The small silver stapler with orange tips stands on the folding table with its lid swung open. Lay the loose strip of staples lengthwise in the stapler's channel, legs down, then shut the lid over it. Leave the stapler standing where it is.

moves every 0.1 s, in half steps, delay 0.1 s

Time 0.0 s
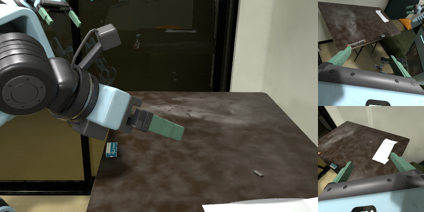C522 R496552369567553553566491426110e392560328 L417542553558555440437484424110e327561572

hold
R505504505
R513510510498502502490
R529520523497504506500
R545530537497504510493
R558536547495506511500
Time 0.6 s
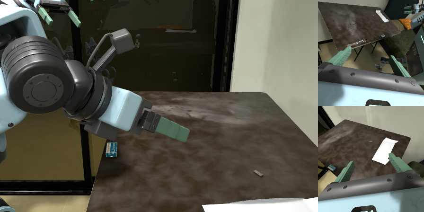C522 R500556372566555551565492425093e395558327 L416542553558555440437485424110e327561572

R565540553495508511492
R567540554495506511500
R569540554495506511493
R569540554495508511500e616490494
R567540556495508511493e619504504
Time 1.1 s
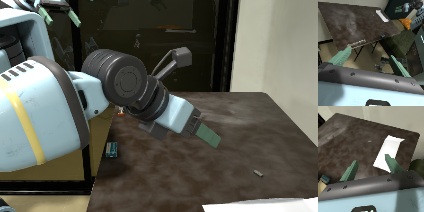C522 R519567387562565545562495421078e419547320 L417542553558555440437485424110e327561572

R569538554495506511500
R569540554495506511493
R569542554493508511500
R567542554493508511491
R565542555495508511500
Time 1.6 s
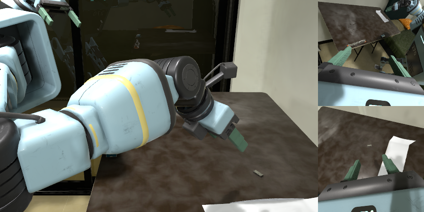C522 R537578403557573537557497418057e451545325 L417542553558555440437485424110e327561572

R565544553495508513493
R562548549494508513500
R560550545494508513500
R549550538494508513500
R538548530494508513500
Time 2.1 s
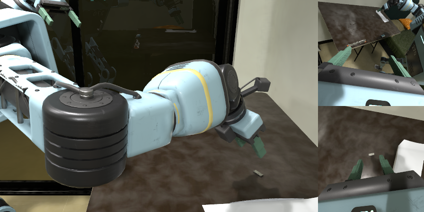C522 R554591416550582529551499414048e476541339 L417542553558555440437484424110e327561572

R524538519497506508500
R513524508498502504500
R504512503
hold
hold
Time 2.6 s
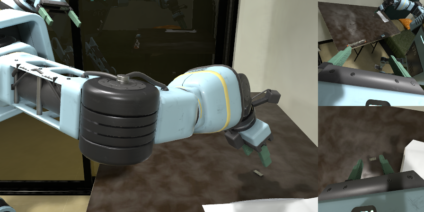C522 R559599420546585525549500413048e485540348 L417542553558555440437485424110e327561572

hold
R502504500
R504508500500500500493
R508518501
R510526503500500500491
R508528503500498500500
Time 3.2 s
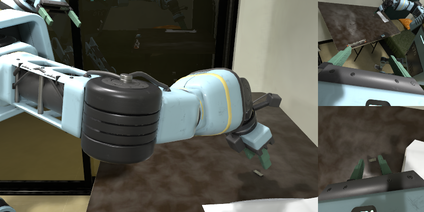C522 R560601420546585525549500413041e486540349 L417542553558555440437484424110e327561572

R506526503
R506518501
R504512500
R500506500
hold
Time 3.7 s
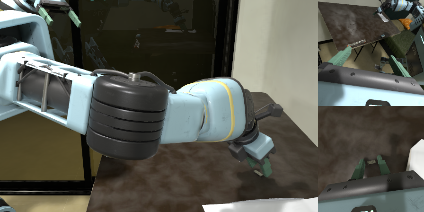C522 R562607421546585526549500413037e488540351 L417542553558555440437484424110e327561572

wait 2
R500502500
R500506500
R500508500
R500506500500502500500
R500506500
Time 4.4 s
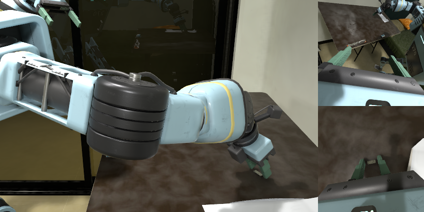C522 R561608421546585526549500413037e488540351 L417542553558555440437484424110e327561572

R500506500
R500504500
R500504500
R500506500
R500500500
hold
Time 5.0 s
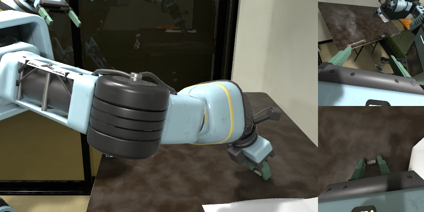C522 R561609421546585525549500413037e488540351 L416542553558555440437485424110e327561572

hold
hold
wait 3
R500498500500500500497
hold
R500498500500500500497
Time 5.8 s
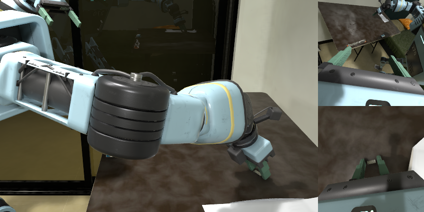C522 R561609421546585525549500413034e488540351 L417542553558555440437484424110e327561572

hold
R500500500500500500497
hold
R500500500500500500497
hold
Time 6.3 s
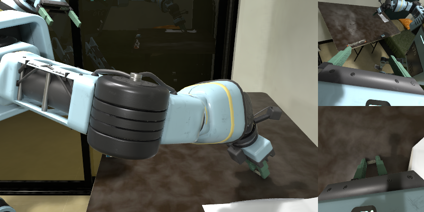C522 R561609421546585525549500413027e488540351 L417542553558555440437484424110e327561572

R500500500500500500497
hold
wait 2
R498490500
R494476499
R481460496
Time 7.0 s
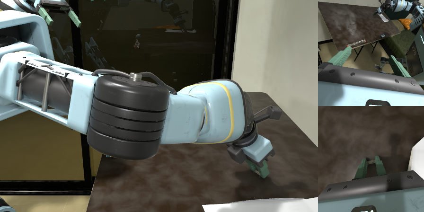C522 R561608421546585525549500413024e488540351 L417542553558555440437484424110e327561572

R471448495
R463450492
R461458493
R471472495
R484486498
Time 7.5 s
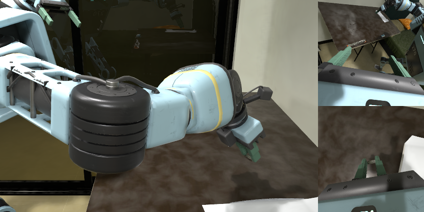C522 R553596419546585526549500413024e482541344 L417542553558555440437484424110e327561572

R494494499
R498498500
hold
hold
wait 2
Re498512498 Le500500500
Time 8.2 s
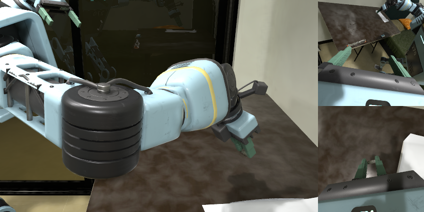C522 R551594419546585526549500413024e480541343 L417542553558555440437484424110e327561572

hold
R500498500e498514500
Re496516500
hold
R502498500e496514498
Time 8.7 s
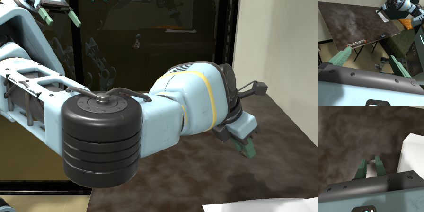C522 R551594419546585525549500413024e480545343 L417542553558555440437484424110e327561572

Re498520500
Re498524502
hold
Re498520502
R500500498e496530502
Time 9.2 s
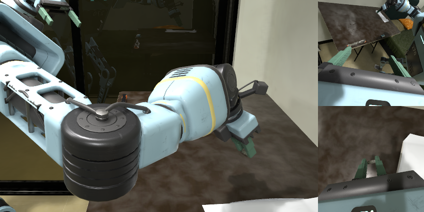C522 R551594419546585526549500413024e480549343 L417541553558555440437485424110e327561572

Re497532504
Re499532508
Re497534506
Re495542509
R500500498e496548515
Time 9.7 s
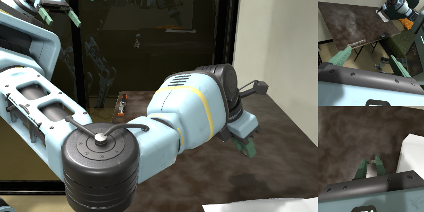C522 R551594419546585526549500413024e479558345 L417542553558555440437484424110e327561572

Re496550519
Re496542517
hold
hold
hold
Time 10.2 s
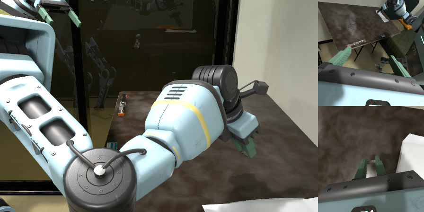C522 R551594419546585526549500413024e478568348 L417542553558555440437484424110e327561572

R493500511500502498500
R483500522498504500500
R467500540496506500500
R452500556496508500500
R445500563498508502500e531476524
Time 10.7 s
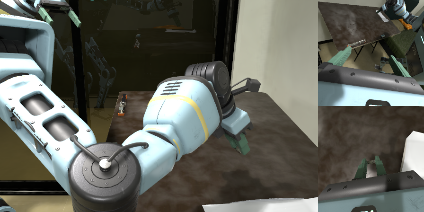C522 R547594424546585523546499411024e480566349 L417542553558555440437484424110e327561572

R445500563498510502500e532492534
R443500565498510502500e531528557
R440498572496510502500e529558575
R437498576496508502500e531554587
R435496578498508502500e533528587
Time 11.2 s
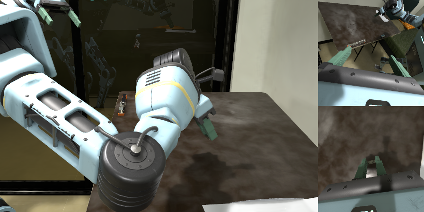C522 R531594442547587516538497407024e488569362 L417542553558555440437484424110e327561572

R435496576498510502500e535508586
R437496576496510500500e535498590
R437498576496508502500e532492595
R437496576496508502500e528486597
R437498576496508502500e526472598
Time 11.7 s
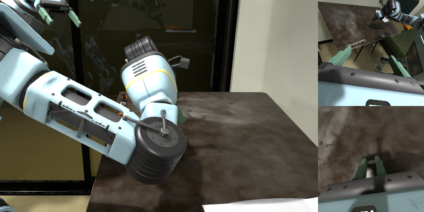C522 R515593461548587510530494405024e497572387 L417542553558555440437484424110e327561572

R435498576498508502500e526452596
R434498574498510502500e520442598
R436498574496510502500e510444601
R437498576496510502500e499450605
R437500576497510504500e486458604
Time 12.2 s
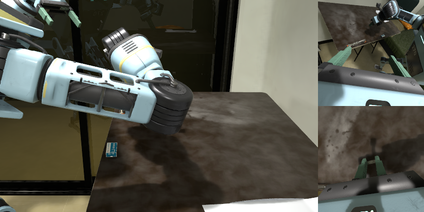C522 R495592484547588502521491403024e502560415 L417542553558555440437484424110e327561572

R435502576497510504500e476464604
R434504574496510502500e468462601
R436506574496512502500e461454597
R438508572496514502500e455448592
R447514561496514502500e455452576
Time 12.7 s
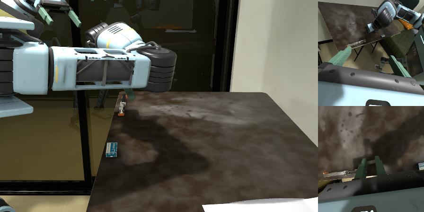C522 R477592505545589494511488401024e495548444 L417542553558555440437484424110e327561572

R458520549496512502500e455462564
R472520534496508502500e469476540
R484514520498504502500e482486520
R493508509500502502500e491492511
hold
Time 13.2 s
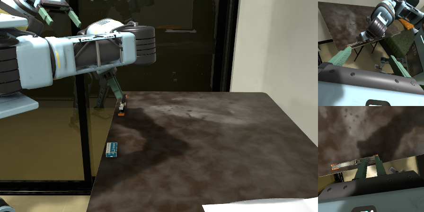C522 R467597517543589486501484401024e484539459 L417542553558555440437484424110e327561572

hold
hold
R502502500500500504500
R504506502501502510500e507494491
R506510501500502520500e512488484
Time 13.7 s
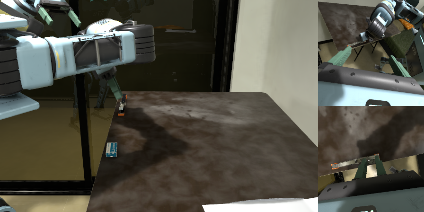C522 R467597517541590486501484401024e484539459 L416542553558555440437485424110e327561572

R508512503499502526500e516500480
R510516503499502528500e517514478
R508518503501502528500
R504514502500502520500
R502510500499500512500
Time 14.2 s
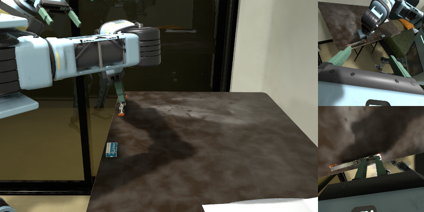C522 R469601518519597485502485401024e488540455 L417542553558555440437484424110e327561572

R500508500
R502508500
R500506500
R500506500
hold
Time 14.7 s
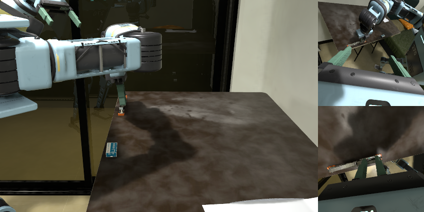C522 R469604518514598485503484401024e489542454 L417542553558555440437484424110e327561572

R502502500
R502500500502500496500
R502500500501500492500
R502498500500498482500
R500500500501496474500
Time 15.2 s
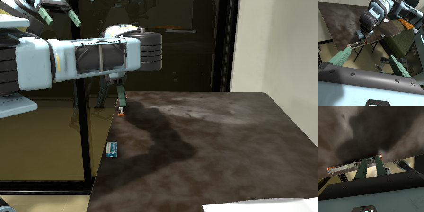C522 R470604518517597485503485401024e489542454 L417542553558555440437484424110e327561572

R498500500500494470500
R500500500500494468500
R498500500500496470500
R498500498501496472500
R498500500500496480500
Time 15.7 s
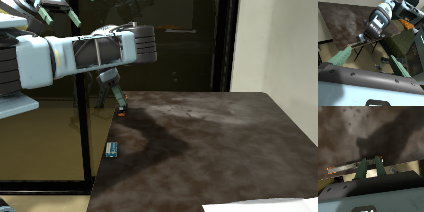C522 R470604518541590487503485401024e484539459 L417542553558555440437484424110e327561572

R500500500499498488500
hold
hold
hold
R500500500500500500506
hold
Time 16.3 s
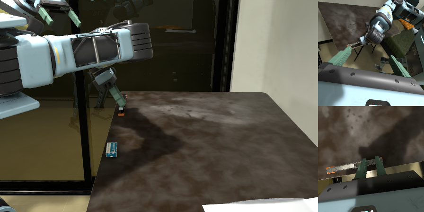C522 R469604518553584488503484401024e482539462 L417542553558555440437484424110e327561572

hold
hold
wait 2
R500494504e498490502
R499486506500496500500e496474502
R497480512498488504500e496466502
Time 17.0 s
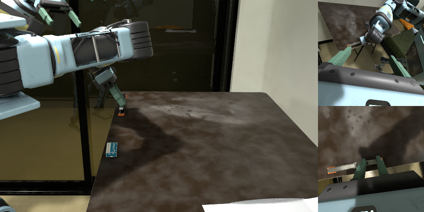C522 R470603518553584488504484401030e482538462 L417542553558555440437484424110e327561572

R500478516499482506500e500468498
R500484518497474506500e503484496
R501486522495470509500e507490491
R499492522495468511500e507490491
R499492524497466510503e507490491
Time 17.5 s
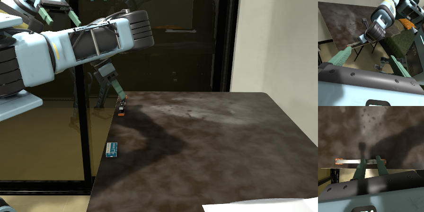C522 R469599523549587497526482405030e482532461 L417542553558555440437484424110e327561572

R499494526497466508500e507496491
R499496528495466511500
R499500528495466511500
R499500528495468509500
R497500529495468509500
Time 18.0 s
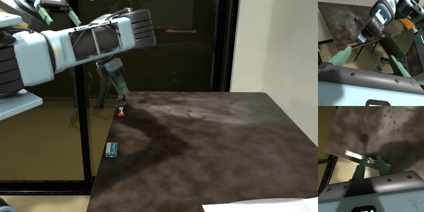C522 R469598531540591508557482420033e483531460 L417542553558555440437484424110e327561572

R498500531497466510500
R499502528497466510500
R499504528495466511500
R497506529495466511500
R497506527497466508503
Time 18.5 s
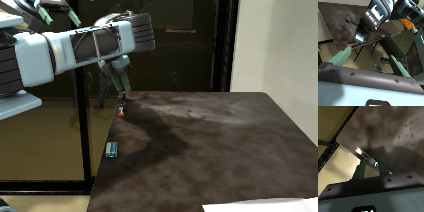C522 R468598539527595514581485443033e483533460 L417542553558555440437484424110e327561572

R497506525497468508500
R497506525495468511500
R499508524495466511500
R498508520497466508500
R496510517497466508500
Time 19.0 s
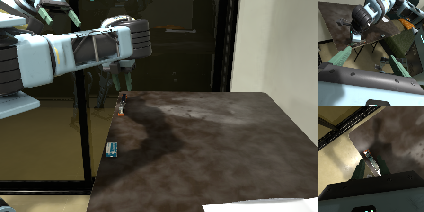C522 R468600545513598516596492472036e481536462 L417542553558555440437484424110e327561572

R496510517495468511500
R498510514495470509500
R499512510497474508500
R499510506499482506500
R500508504500490502500
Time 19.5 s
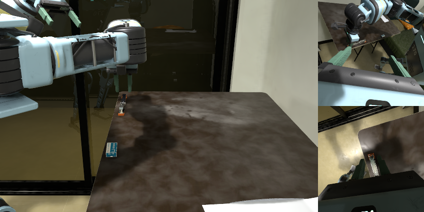C522 R467603549500599514600500500036e479541465 L417542553558555440437484424110e327561572

hold
R500502500
hold
hold
R500504500
R500508502500500500497
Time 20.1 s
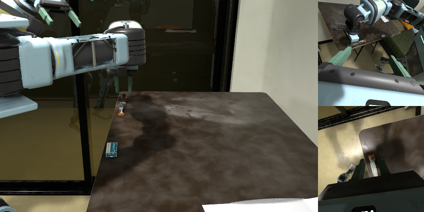C522 R467604549500599514600500503036e478542465 L417542553558555440437484424110e327561572

R500512502
R500518502500500500497
R500520502
R500520500
R500514500
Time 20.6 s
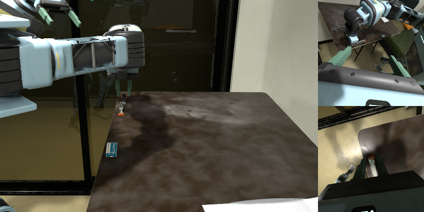C522 R467607550500599514600500503030e477544466 L417542553558555440437484424110e327561572

R500508500
hold
hold
R500500500500500500497
hold
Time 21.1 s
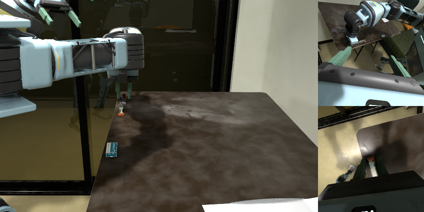C522 R467610550500599514600500503030e477545466 L417542553558555440437484424110e327561572

R500500500500500500497
hold
R500500500500500500497
hold
R500500500500500500497
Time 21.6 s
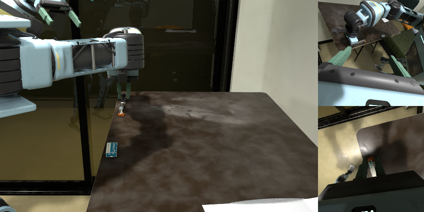C522 R467610550500599514600500503021e477545466 L417542553558555440437484424110e327561572

hold
R500500500500500500497
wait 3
R502496502506500499500
R502490502514500500500
R500484500522500501500
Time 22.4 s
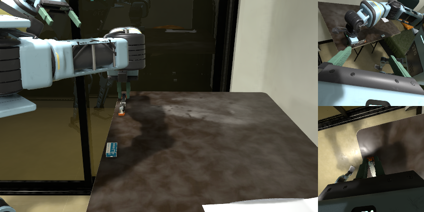C522 R467610550500599516600500503019e478545465 L417542553558555440437484424110e327561572

R500480500530500500500
R502476498534500500500
R502476496536500502500
R499476494536500502500e540498447
R499478494536500502500
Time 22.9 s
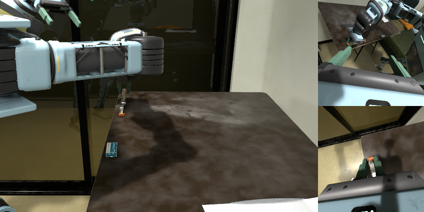C522 R467603549499589546600500503019e490544452 L417542553558555440437484424110e327561572

R501478492536500502500
R501478490534500502500
R501478490534500500500
R501480490536500500500
R500482486536500502500
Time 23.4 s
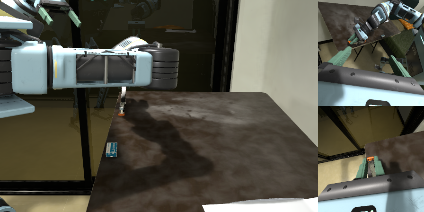C522 R467597547498568573600499503019e498548438 L417542553558555440437484424110e327561572

R500482486534500502500
R501486490526500501500
R501492492518500500500
hold
R500500500502500500509
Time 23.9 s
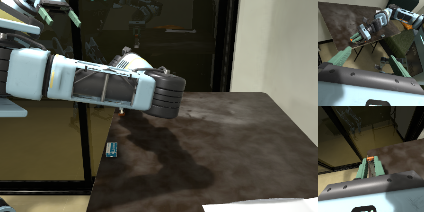C522 R467593544497548588600500503019e500560426 L417542553558555440437484424110e327561572

hold
R500500500
hold
hold
R500500500494500501500
R500502500488500499500e504466516
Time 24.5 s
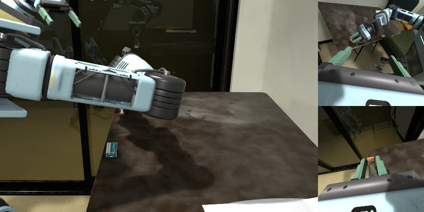C522 R467594544497548588600500503028e500560425 L417542553558555440437484424110e327561572

R500502500478500499500
R500502500468500500500
R500502500466500500500
R502502498464500498500
R500502496464500498500
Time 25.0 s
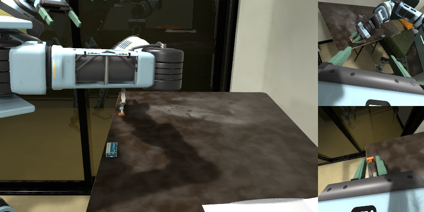C522 R467594544498569573600500503028e500547433 L417542553558555440437484424110e327561572

R500502498464500500500
R500502498464500500500
R500502498464500498500
R500502498464500498500e472472548
R500500498466500500500
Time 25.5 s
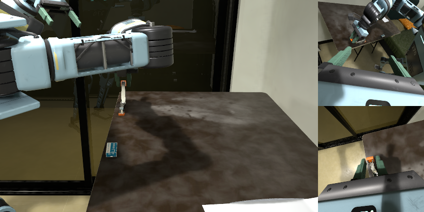C522 R468595543499589545600500503028e495537445 L417542553558555440437484424110e327561572

R500500498466500500500
R500502498466500500500
R500500498474500499500
R500500498484500498500
R500500500492500499500
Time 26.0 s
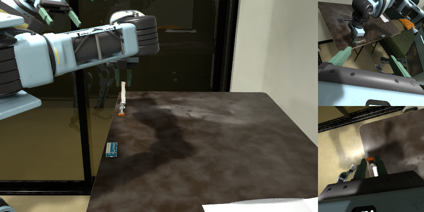C522 R468595543499598518600500503028e486533457 L417542553558555440437484424110e327561572

R500500500
R500500500
hold
R500500500500500500497
R500500500
R500500500500500500497
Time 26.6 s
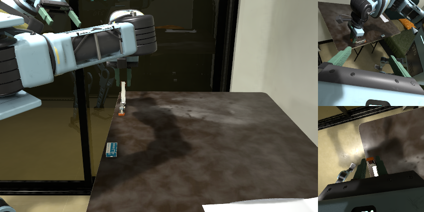C522 R468595542500599516600500503025e485533459 L417542553558555440437484424110e327561572

hold
R500500500500500500497
hold
R500500500500500500497
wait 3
R502498498506500499500
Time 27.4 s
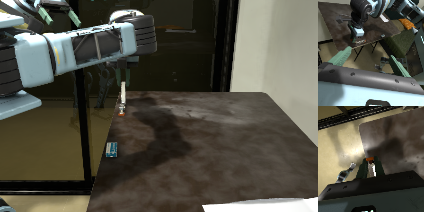C522 R468595542500599515600500503019e485533459 L417542553558555440437484424110e327561572

R501496494514500500500
R501492488524500501500
R502490484530500500500
R502490482534500500500
R500490482534500502497
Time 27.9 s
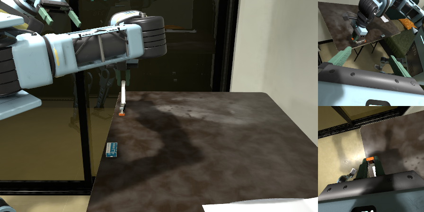C522 R468593540499595532600500503019e492533449 L417542553558555440437484424110e327561572

R500494480534500502500
R502496480534500500500e529512438
R502498480534500500500
R502500480534500502500
R502502480534500502500
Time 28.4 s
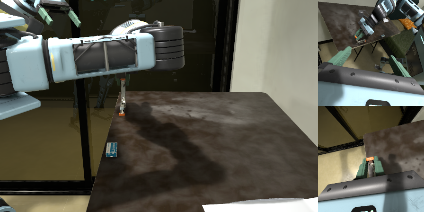C522 R468590535499579562600499503019e501536431 L416542553558555440437484424110e327561572

R501504478532500500500
R501508476530500500500
R501510474526500501500
R502514468508500501500
R501518462490500501500
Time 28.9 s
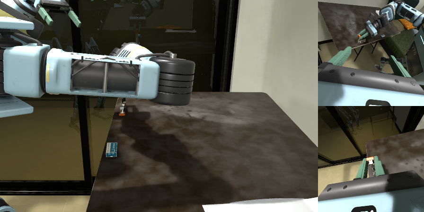C522 R468590528498555584600499503019e505550414 L416542553558555440437484424110e327561572

R501524460476500501500e505464491
R501528460468500500500
R502530464464500500500
R500532464464500500500
R500534468466500500500
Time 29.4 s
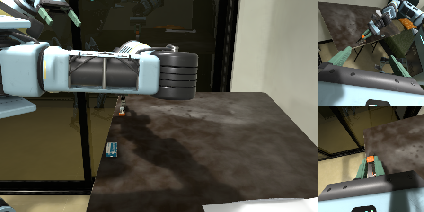C522 R468594518498569572600500503020e506543411 L417542553558555440437484424110e327561572

R501532472470500500500
R502530480476500499500
R502526486486500500500
R501522492492500499500
R502514496
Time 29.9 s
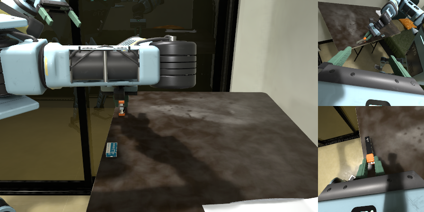C522 R469602511498584554600500503020e505540414 L417542553558555440437484424110e327561572

R500508498
hold
hold
hold
R500500500500500500515
Re500490502
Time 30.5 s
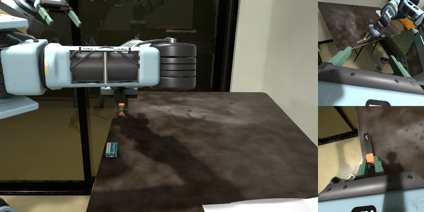C522 R469604510499585553600500503019e505541415 L417542553558555440437484424110e327561572

hold
hold
R500494500
R500484498
R497470494500500500506
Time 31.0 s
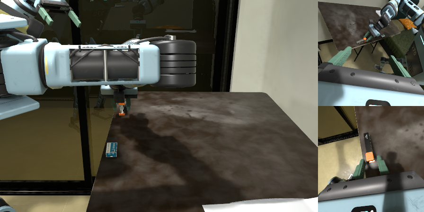C522 R469604510499585553600500503034e505539415 L417542553558555440437484424110e327561572

R495454491
R492444485500500500516
R491442479
R491444477500500500519
R489448475e499470478
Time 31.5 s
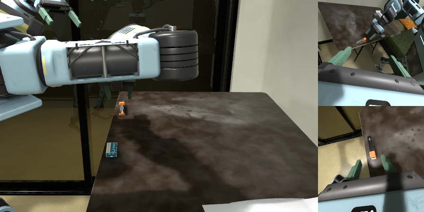C522 R467591507499585553600499503056e506534411 L417542553558555440437484424110e327561572

R489452479500500500509e498468482
R492456483e498474484
R495464489e498482486
R497478492e499488492
R500488498
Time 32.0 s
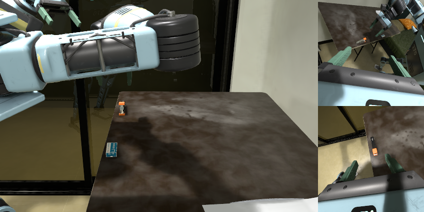C522 R465579501499585553600499503079e505527406 L417542553558555440437485424110e327561572

R500492500
hold
hold
hold
hold
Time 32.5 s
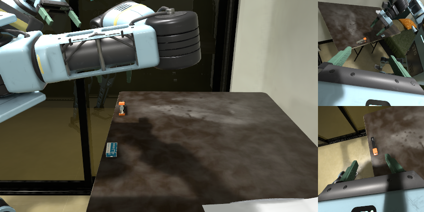C522 R465577501499585553600500503079e505526405 L417542553558555440437484424110e327561572

hold
hold
hold
hold
hold
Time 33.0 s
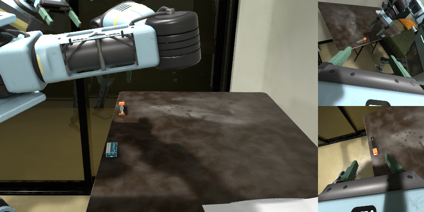C522 R465577501499585553600500503079e505526405 L417542553558555440437484424110e327561572

done
